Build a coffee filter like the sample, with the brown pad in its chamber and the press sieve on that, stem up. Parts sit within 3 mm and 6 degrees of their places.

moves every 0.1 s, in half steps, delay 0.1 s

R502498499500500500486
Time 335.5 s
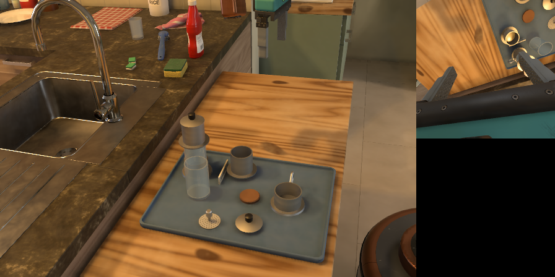C533 R533596493500600500452500412110

R500510491502496504500
R496530477505492509475
R490558457507484517500
R485584438510476524486
R481602425512470530500
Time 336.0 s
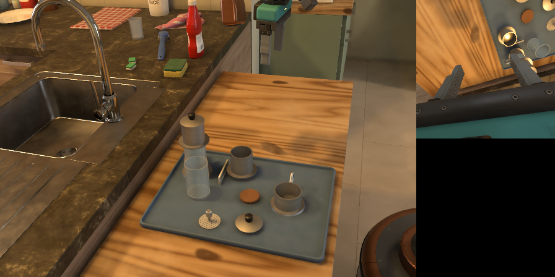C533 R531604487493600503458500409068

R481610417512468532500
R479614414510468534500
R478614413508468535500
R479614410506468535500
R478614410506468535500
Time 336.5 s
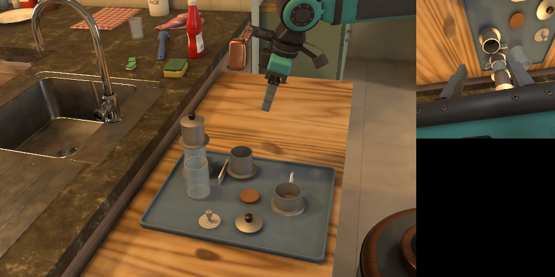C533 R527627470470595507479500402068

R479614410504468538500
R478614407502466538500
R478612414500470534500
R474610426498474528500
R472600444499480522500
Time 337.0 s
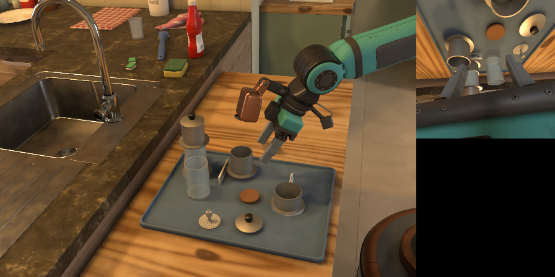C533 R522650453448585500500500400068

R474586463
R479560482498494508500
R490534492
hold
hold
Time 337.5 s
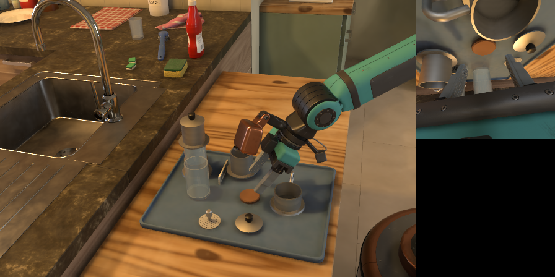C533 R518662448443582497506500400068

R502498500
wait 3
R504496501
hold
hold
R502496500
R502496500
hold
hold
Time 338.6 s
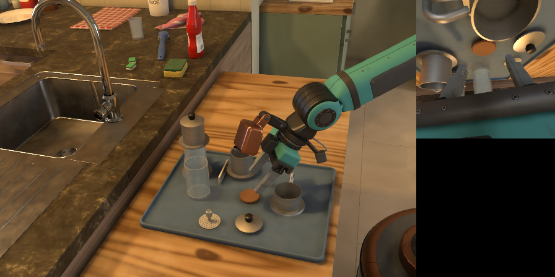C533 R518662448443582497506500400068

R496510501
R488526499
R480540499
R478546499
R480542499
R486534499
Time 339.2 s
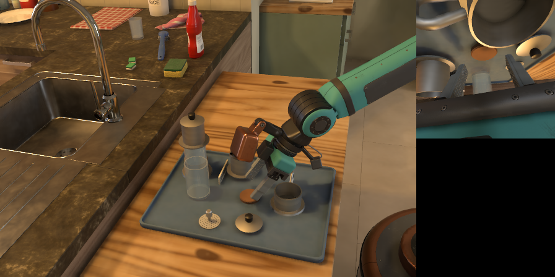C533 R514668448443582497506500400068

R492520500
hold
hold
R502498500
R502498500500500500480
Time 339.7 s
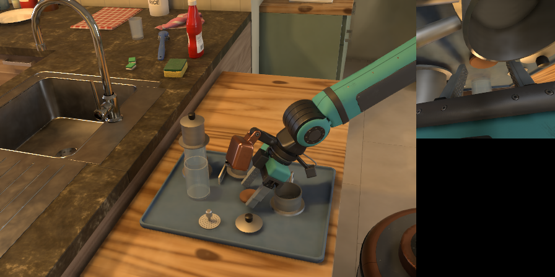C533 R513672448443582497506500400068

hold
hold
hold
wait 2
R502476500
R501452502
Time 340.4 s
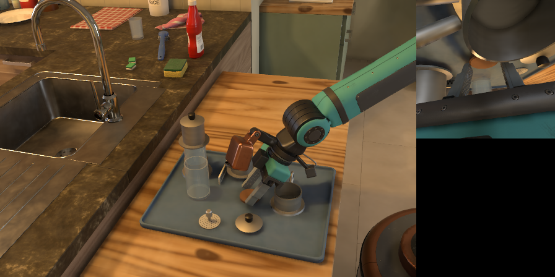C533 R513672448443582497506500400049

R501420513
R500402525
R497396547500504500500
R494402568500506500500
R493418591500510502500
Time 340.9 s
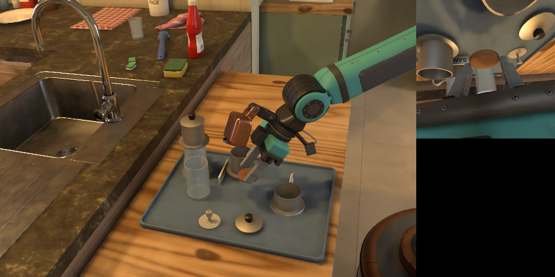C533 R512656452443582497505500400049

R491440607500510502500
R493470603500510500500
R493496588502508500500
R495522560502506500500
R498536536
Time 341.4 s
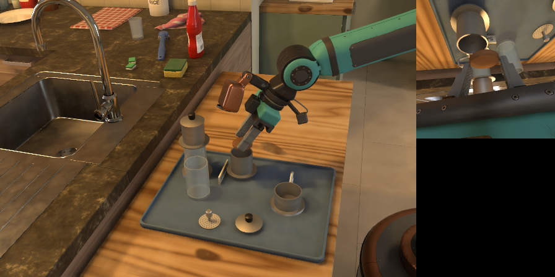C533 R510648473443582501498500400049

R499530516
hold
hold
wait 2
R502506498
R504514499
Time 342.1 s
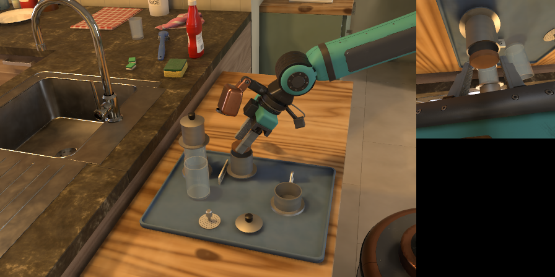C533 R510653475443582501498500400049

R504518499
R502518500
R502512500
hold
hold
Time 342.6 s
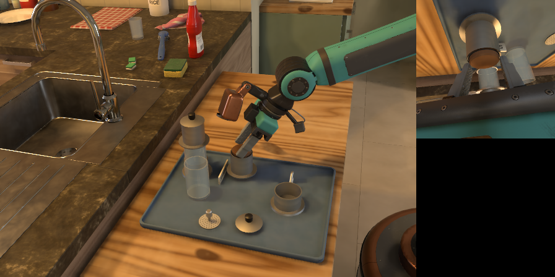C533 R510656474443582501498500400049

hold
hold
R502498500500500500513
hold
hold
hold
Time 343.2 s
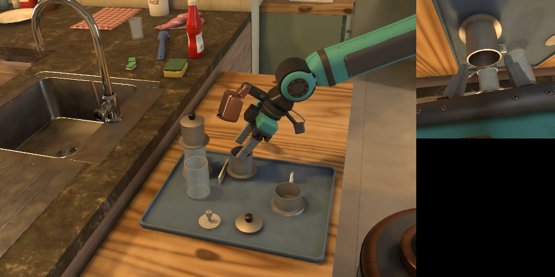C533 R510656474443582501498500400062

R502494498
R503478494500500498500
R502462486501498496500
R492458462500494490500
R478466434501490482489
R462476405500484474500
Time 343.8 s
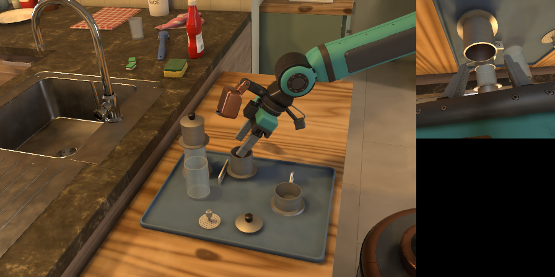C533 R509651471445584500499500400062

R452480387501482470479
R447480377502480466500
R445480371502480466500
R447482373503478466500
R450488376503480466500
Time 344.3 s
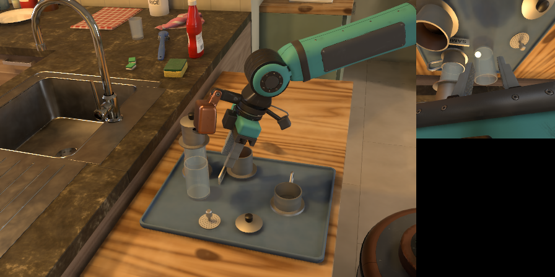C533 R499648448465594496512501401040

R457510395503482470500
R467536419504486478500
R480556449502492486500
R491558473
R499542489499498498500
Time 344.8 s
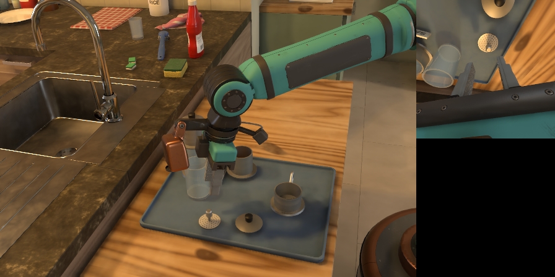C533 R491652431481598496522501402040

R501522498
hold
R502500501500500500500
hold
hold
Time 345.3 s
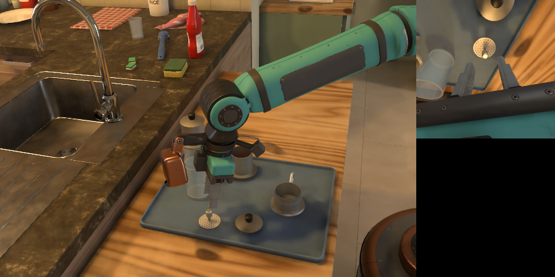C533 R491657429483598496523500403040

R500512500
R498528501
R496544501
R496548501
R496544499
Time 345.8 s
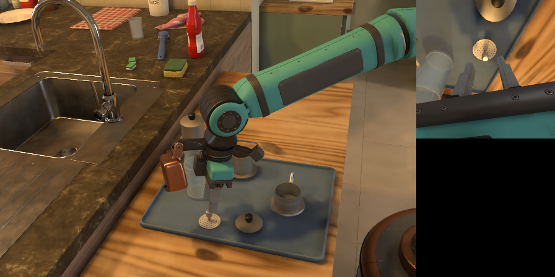C533 R490661429483598496523500403040

R498534499
R500520500
hold
hold
hold
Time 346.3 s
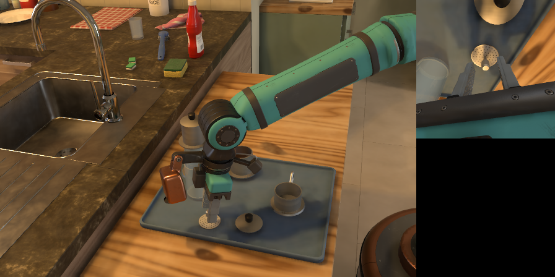C533 R490668429483598496523500403040

R502498501500500500460
hold
hold
hold
hold
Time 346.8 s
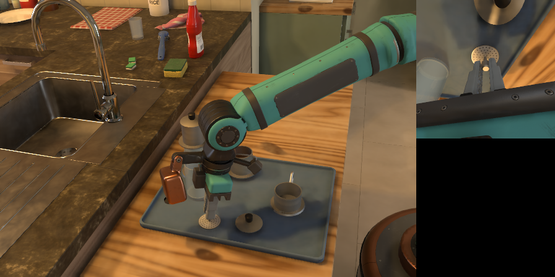C533 R489668429483598496523500403013

hold
R509474505
R516450509
R528424527500498500500
R538414548499494502500
R548420579500490500500
R553434602500488500500
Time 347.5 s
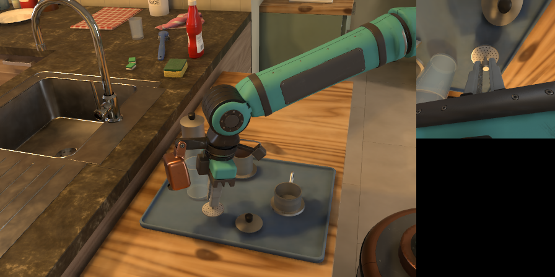C533 R494658434483598496524500403013

R556448619500486500500
R557454625500486500500
R557458629500486500500
R558460627502486501500
R552470616502486501500
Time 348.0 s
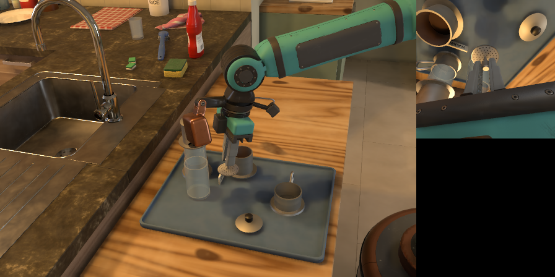C533 R504648458483598493534499406013

R547484599503488499500
R532510570
R519528543501496498500
R511530519
R505518507
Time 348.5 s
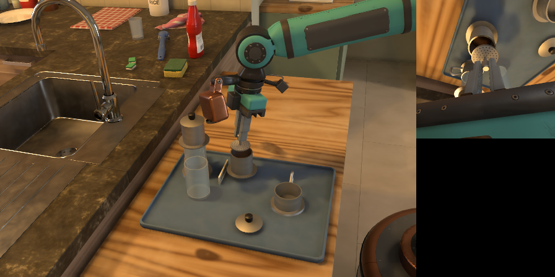C533 R511648474484598493540500408013

hold
hold
hold
R502502501
R503508499
R503510499
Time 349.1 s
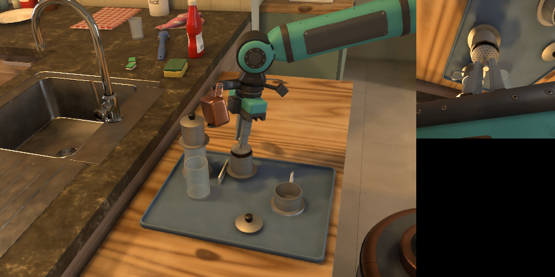C533 R512650474484598493540500408013

R503512499
R502510501
R502510501
R502506501
hold
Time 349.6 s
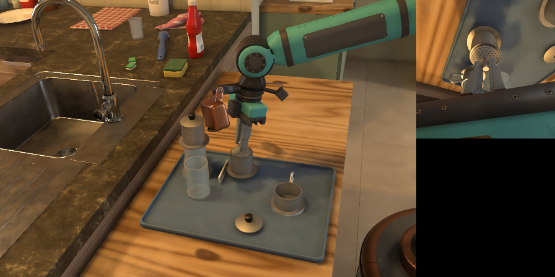C533 R512653474484598493540500408013

hold
hold
R502516501
R502534501
R502548501
R502550501
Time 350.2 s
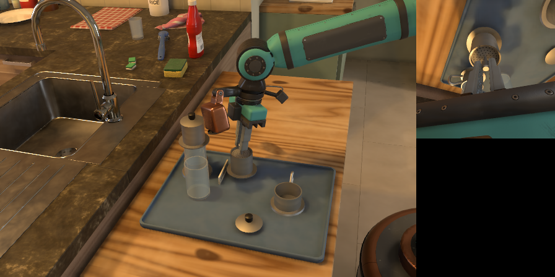C533 R511656474484598493540500408013

R504540500
R504524500
R504510500
hold
hold
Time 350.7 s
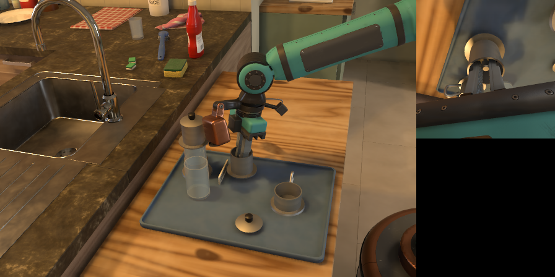C533 R512663474484598493540500408013

R502498501
hold
hold
R502498501500500500510
R502498501500500500507
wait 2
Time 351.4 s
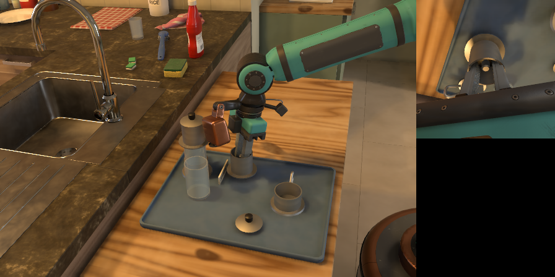C533 R512663474484598493540500408020

R503484499
R504462500
R504438500499502502500
R503420499498506504500
R495420493499514506500
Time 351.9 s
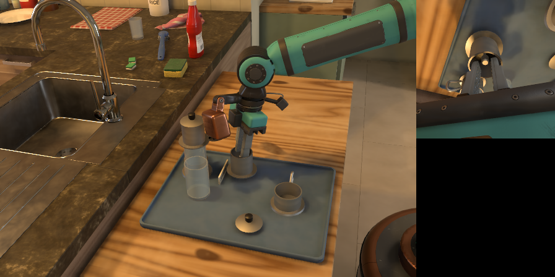C533 R512656474484598493539500408020

R485436486498524508500
R475458477497534512520
R470476474496540514500
R468486471496542516532
R469488471497544516500
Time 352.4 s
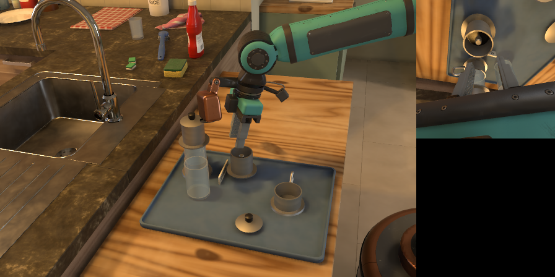C533 R507647470475597496518500402059

R468490473498544516521
R469490473499544516500
R467490473502544516500
R468490473503544516500
R469488473504544516500
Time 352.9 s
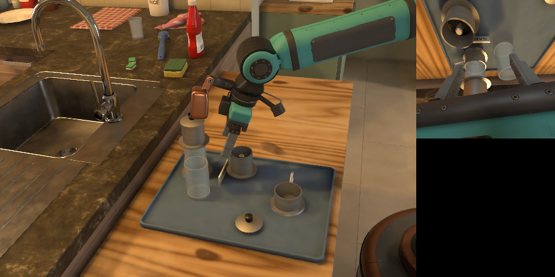C533 R501646465466594504489500401080

R469490475502544516500
R470490474503544516500
R470490476504544516500
R471490475507544515500
R471488476508544514500
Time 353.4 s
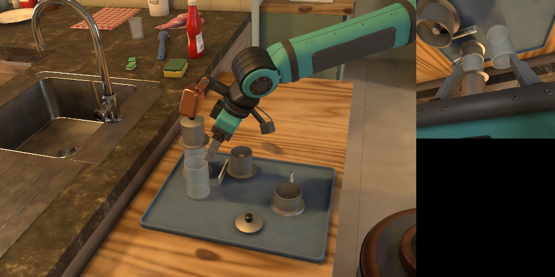C533 R493644460459589520457500410080

R471488476509544514500
R472490477509544514500
R474490477509544511500
R473490478508542512500
R479500480508536509500
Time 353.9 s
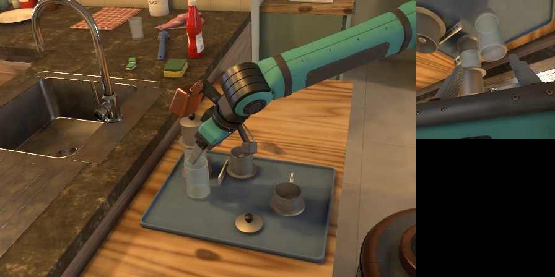C533 R487643455461584537431500427080

R487514487507526507500
R494520492
R499516498
R500506500500502500500
hold
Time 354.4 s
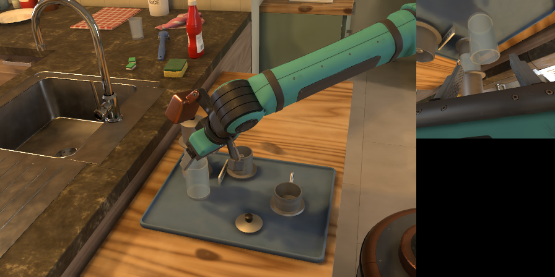C533 R485646453463581544423500436080

R503498500
hold
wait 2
R498514507
R493532514
R487550522
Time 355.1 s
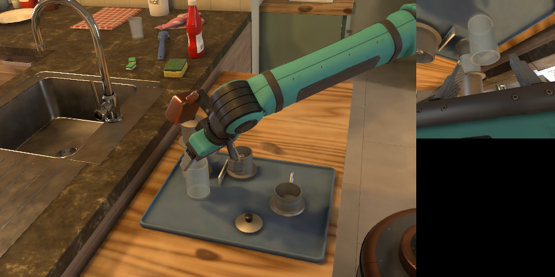C533 R485647453463582544423500436080

R484558524
R487552522
R490542516
R495524510
hold
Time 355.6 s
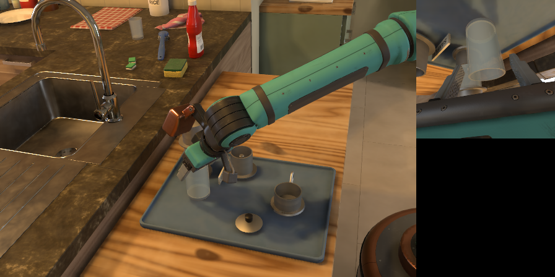C533 R482658457463582544423500436080

hold
hold
R503498500500500500460
R503498500500500500460
R503498500500500500460
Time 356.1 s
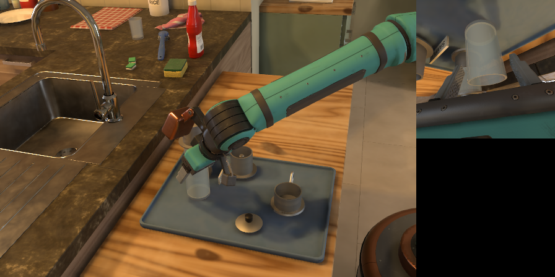C533 R481659457463582544423500436079

R501496502500500500460
R501496502500500500490
R501496502501500502490
R503496500501500502490
hold
hold
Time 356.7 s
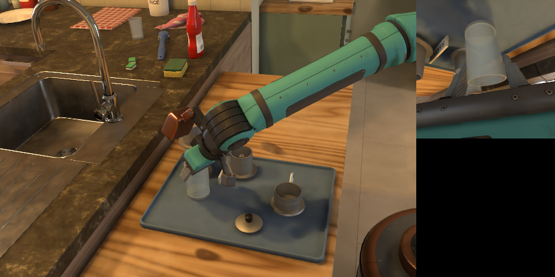C533 R481659457463581545423500436057

hold
hold
R507476496
R515452493500498500500
R533430483498490501500
R549424477498478501500
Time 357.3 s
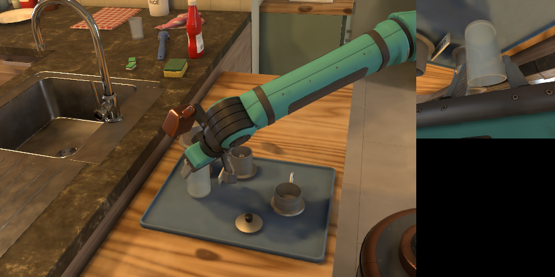C533 R483654456462581544424500435057

R565436475498468501500
R575454476500460500500
R577474478500458500500
R578484478500456500500
R579490479500456500500
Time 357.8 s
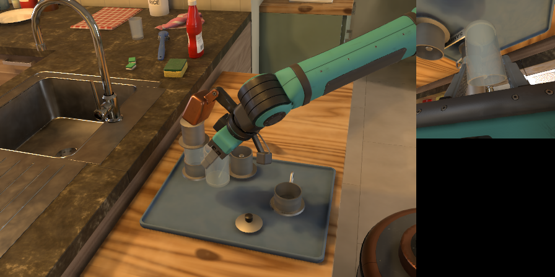C533 R497645451452581533443500418057

R580490477500454500500
R581490478500454500500
R581490477498454501500
R581490479498454500500
R582490478498456500500
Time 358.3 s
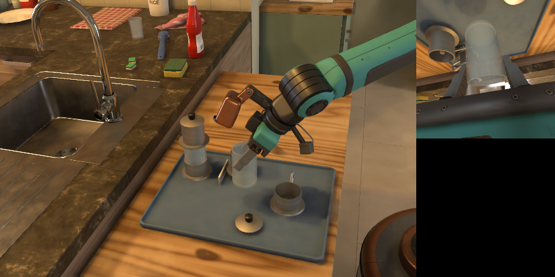C533 R512644447444581516472500404057

R582490478500456500500
R581490477500456500500
R580492478500456500500
R578492478498456500500
R563504485500466500500
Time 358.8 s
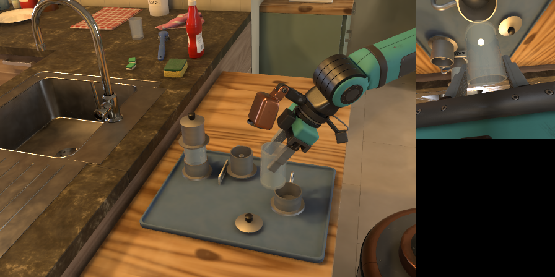C533 R527643442442581500500500400057

R543514489500476500500
R522516494
R511510497
hold
hold
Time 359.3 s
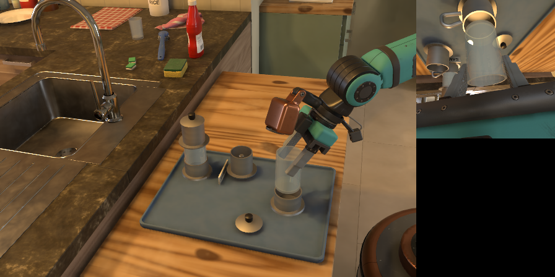C533 R534645441442581492514500401057

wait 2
R503506499
R503514499
R503518499
R503518499
R503524499
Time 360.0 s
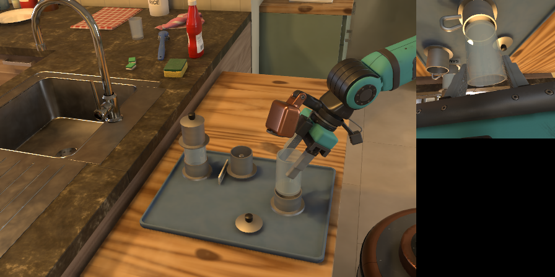C533 R534647441442581492514500401057

R503534499
R502544501
R502544501
R502536501
R504524499
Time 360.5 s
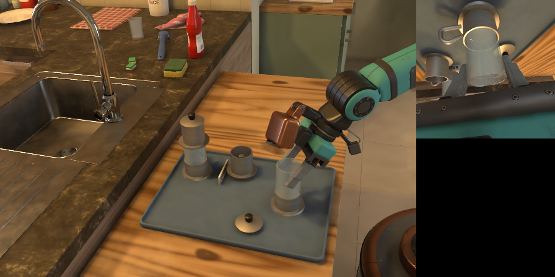C533 R534655441442581492514500401057

R503512499
hold
hold
hold
R502498501500500500519
hold
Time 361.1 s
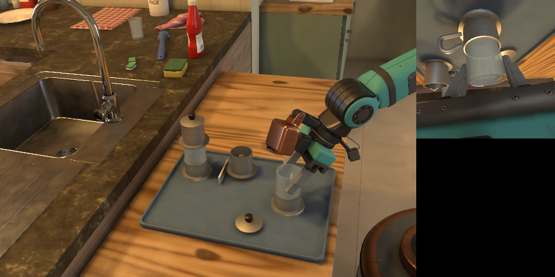C533 R534658440442581492514500401057

hold
hold
R514492502
R534480505
R561464511
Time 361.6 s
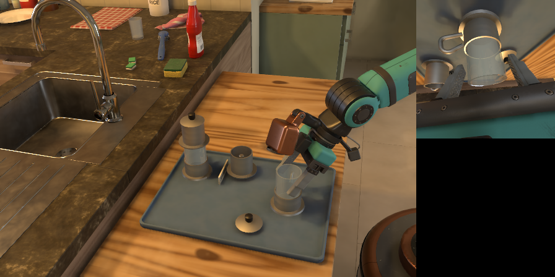C533 R535657441442581492514500401076

R586446519
R587436536500500500504
R569432554501502498500
R525444571501504498500
R474460582501506498500
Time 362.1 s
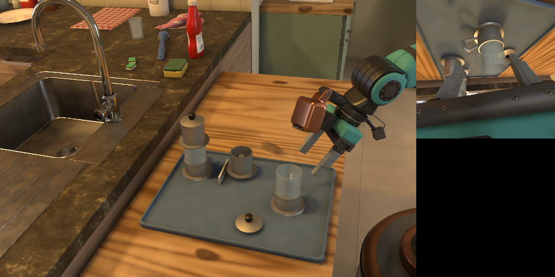C533 R549646449443581493513500401080

R429480585501506498500
R398496582501506498500
R383504578501506498500
R376510577501506498500
R383516571501506498500
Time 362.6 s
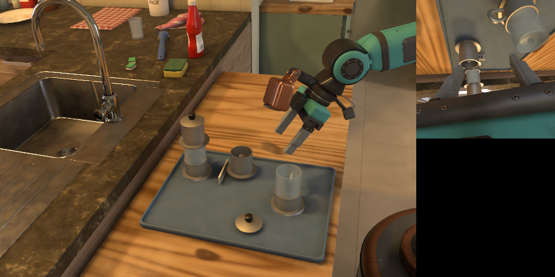C533 R533644463444582494509499400080

R396524565502506501500
R421534550
R451544531
R476544515500502500500
hold
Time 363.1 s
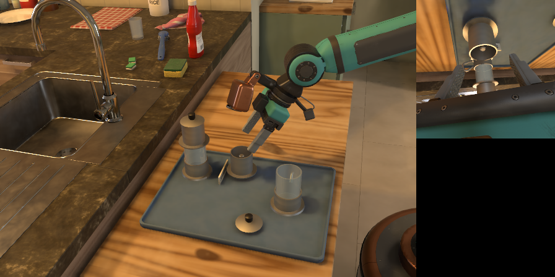C533 R515652474444583496506500400080

hold
hold
hold
R494514501
R488530499
R482546500
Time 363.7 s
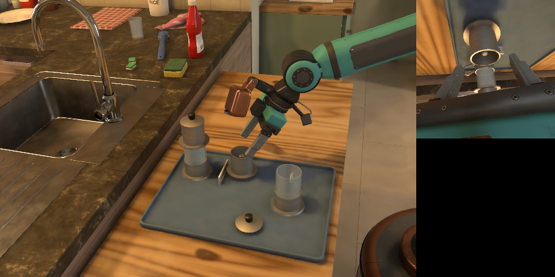C533 R514654475444583496506500400080

R480552499
R482546500
R486536499
R490520498
R496510499
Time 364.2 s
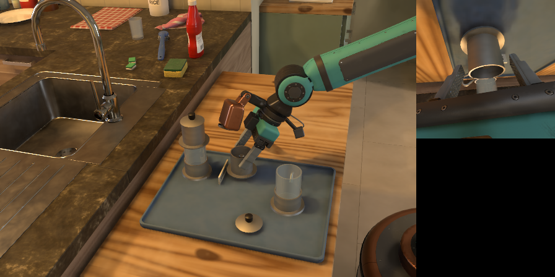C533 R510663474444583496506500400080

hold
hold
R502496500500500500460
R502496500500500500460
R502496500500500500460
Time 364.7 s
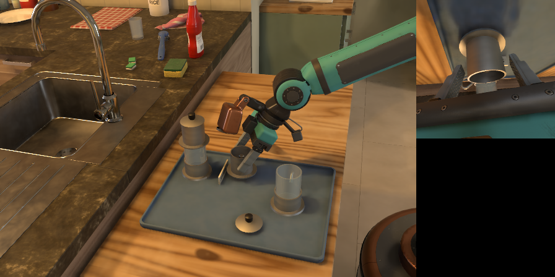C533 R509665474444583496506500400059

R502498500500500502490
R502498500500500502490
R502498500500500500490
R502498500500500500500
hold
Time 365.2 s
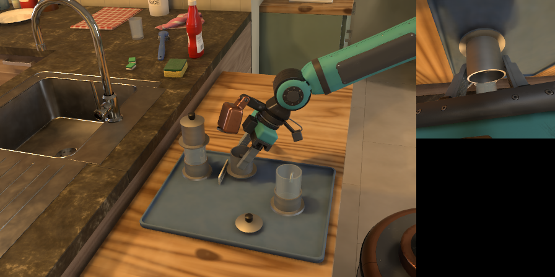C533 R509664474444583496506500400057

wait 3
R511476498
R519450498
R533416489500498500500
R546396480500496500500
R555390459500494500500
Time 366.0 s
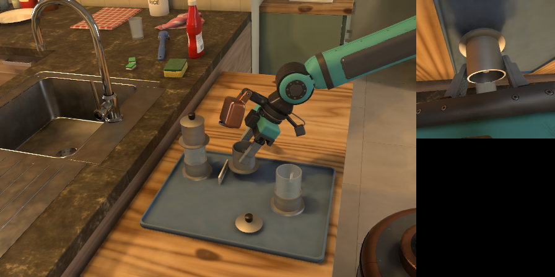C533 R512657474444583496506500400057

R560394440500492500500
R564408419500488500500
R564424405500486500500
R563436393500484500500
R561446387500484500500
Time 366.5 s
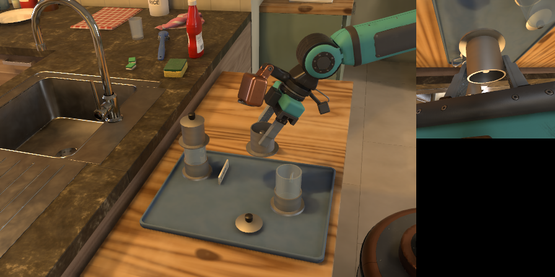C533 R524638460444583493513500401057

R555464396500486500500
R548482411498488499500
R534508438
R521528463497494501500
R509528482
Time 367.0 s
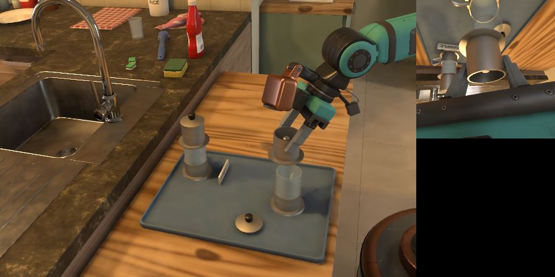C533 R534634442445583488521500402057

R505516493
hold
hold
hold
R503506499
R503514499
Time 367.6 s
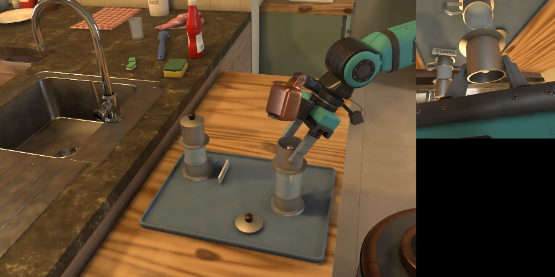C533 R534637440445583487522500403057

R503518499
R503516499
R502516501
R502516501
R502512501
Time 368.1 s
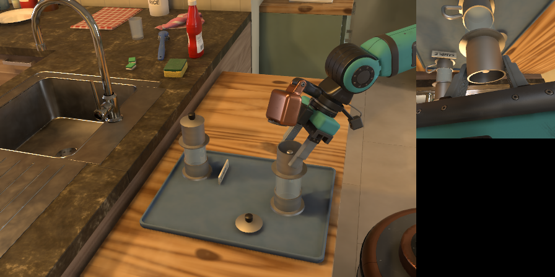C533 R534640440445582487522500403057

hold
hold
R503500499500500500519
hold
hold
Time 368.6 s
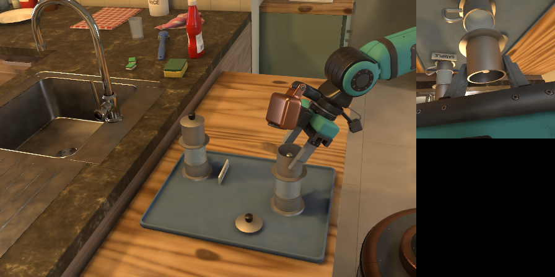C533 R534642440445583487522500403076

hold
R502492501
R504474500
R506450500500502500500
R507424499500508500500
R502410496500516500500
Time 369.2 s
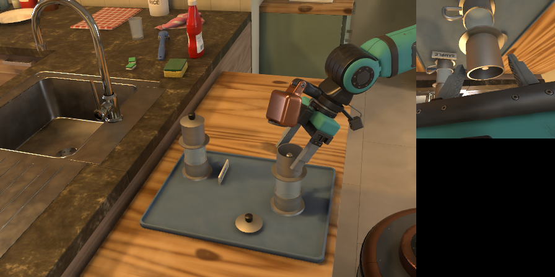C533 R535638440445583488522500402076

R487420490500526500500
R473444486500536500490
R462474481500542500500
R458494480502546501489
R455508480502546502500
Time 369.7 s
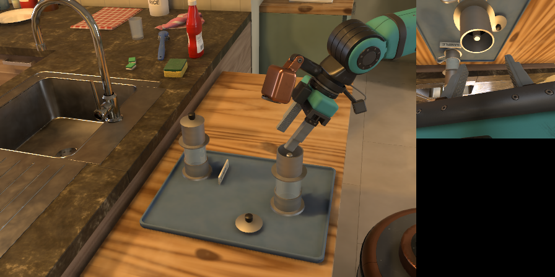C533 R530626438444583499501500400056

R455514479500546502489
R456516478500546502500
R456516479500546500500
R457518478500546500500
R457520479500546502500
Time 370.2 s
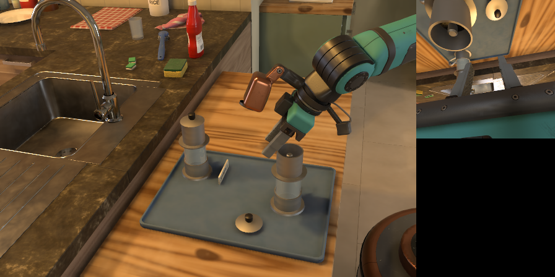C533 R521629434446583517469500405044

R461530476500546502500
R465542474502546501500
R471564469502544499500
R482584464500540500500
R497600464500532500500
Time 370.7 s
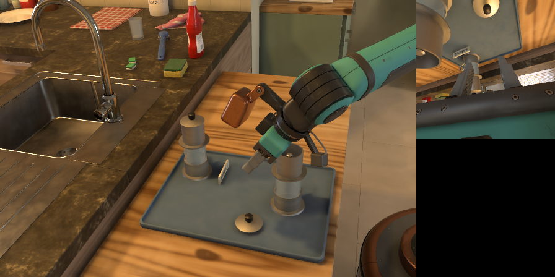C533 R514636429453582532443500418044

R509608466500522500500
R516596472
R518578479
R514546488
hold
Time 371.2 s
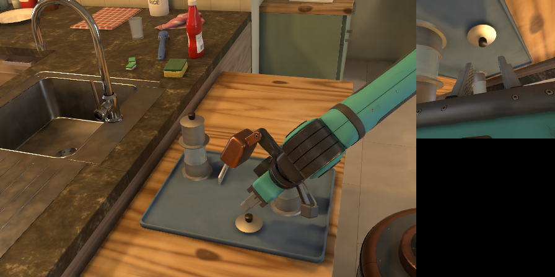C533 R514657422459582539431500427044

hold
hold
R503498501
hold
R499504503
R496518508
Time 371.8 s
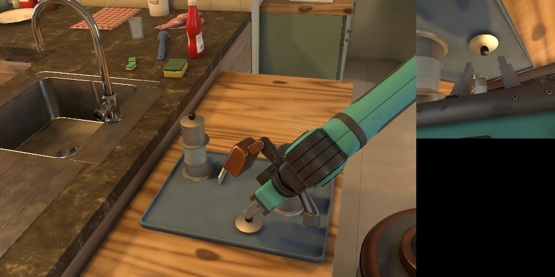C533 R515659422459582539431500427044

R491532511
R488544515
R488544515
R490538514
R494526509
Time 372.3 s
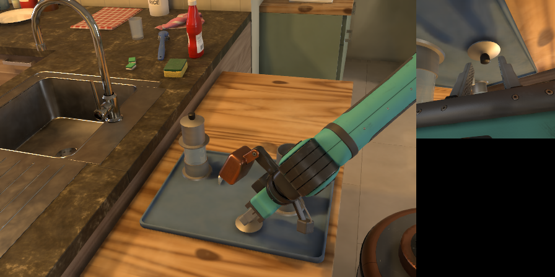C533 R512667425459583539431500427044

hold
hold
R501498502
R501498502500500500460
R501498502500500500460
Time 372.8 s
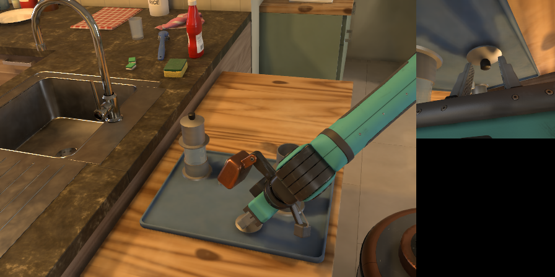C533 R512669425459583539431500427040

R503498501500500500460
hold
hold
hold
R503472501
R504444502
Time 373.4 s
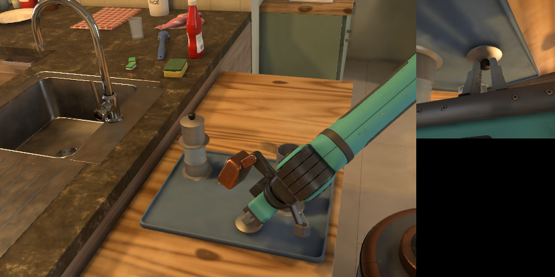C533 R512669425459583539431500427017

R505408504500496500500
R509384506498492501500
R514370510501486502500
R521366515501480502500
R530370519501470502500
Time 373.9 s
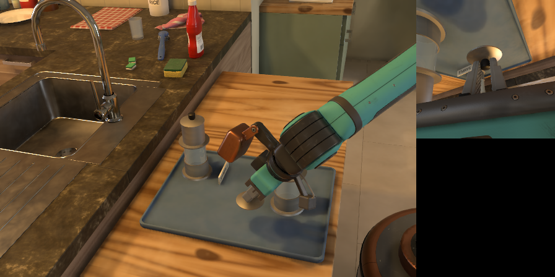C533 R513647426457582536436500423017

R537380525500462500500
R542398528500456500500
R544418529500454500500
R545436528498454501500
R547450530499454502500
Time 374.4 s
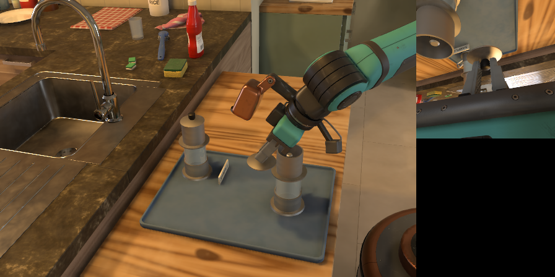C533 R521628432448583522461500408017

R548462528499454502500
R547470529500452502500
R547476527500452500500
R549482528500454500500
R547492528500456500500
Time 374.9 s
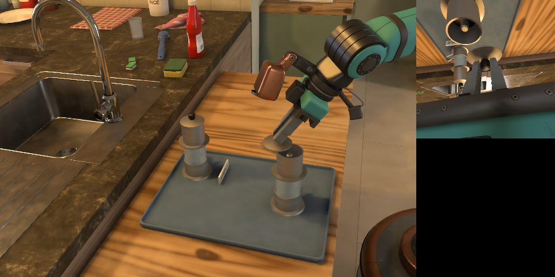C533 R529622437444582506490500401017

R544504525500460500500
R533522520500470500500
R520536511500480500500
R511532505
hold
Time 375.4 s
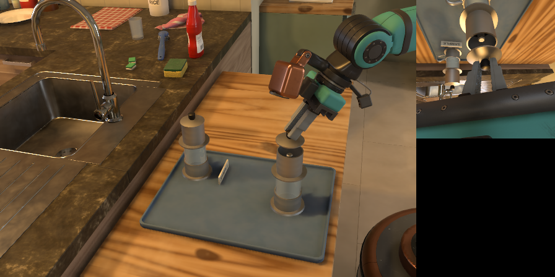C533 R536626441444582493513500401017

hold
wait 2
R503506499
R503512499
R503516499
R503516499
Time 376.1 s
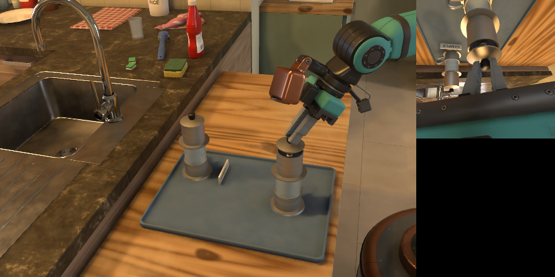C533 R536628441444582492513500401017

R503514499
R503512499
R502508501
hold
hold
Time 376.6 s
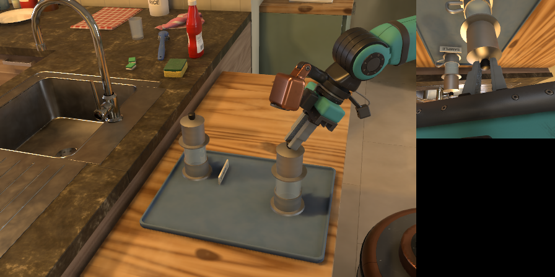C533 R536631441444582492513500401017

hold
R503500499500500500519
hold
hold
hold
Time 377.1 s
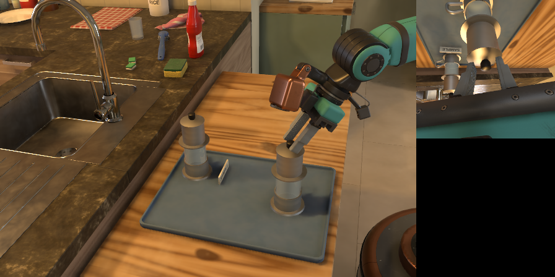C533 R536632441444582492513500401036

R502494501
R508478501
R514458502
R530436503
R546422506
R562414509
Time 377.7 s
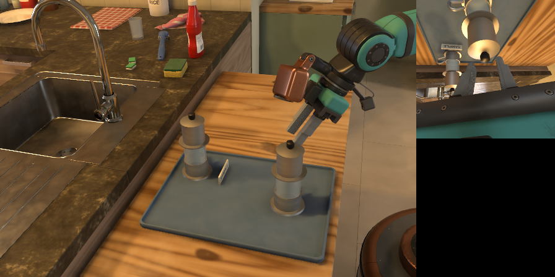C533 R540624441444582492514500401036

R568414509500500500540
R562428509500500500540
R551444506500500500540
R530466503500500500521
R516482501
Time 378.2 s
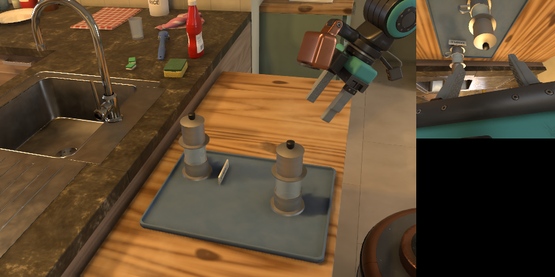C533 R551610443444582492513500401080

hold
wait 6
R501498496
hold
hold
hold
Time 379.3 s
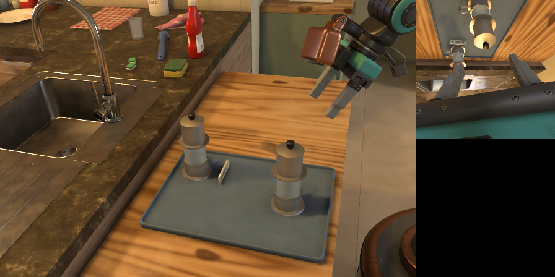C533 R551610443444582492513500401080

hold
hold
hold
hold
hold
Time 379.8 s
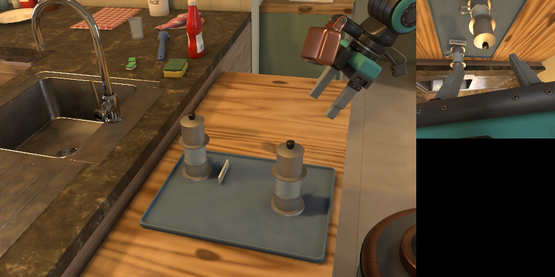C533 R551610443444582492513500401080

hold
hold
hold
hold
hold
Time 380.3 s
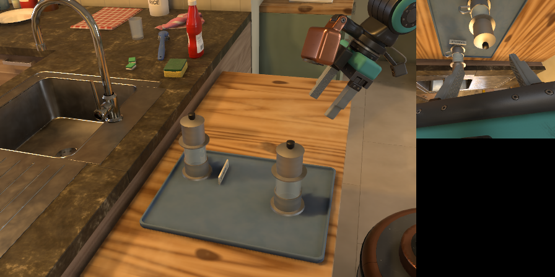C533 R551610443444582492513500401080

done
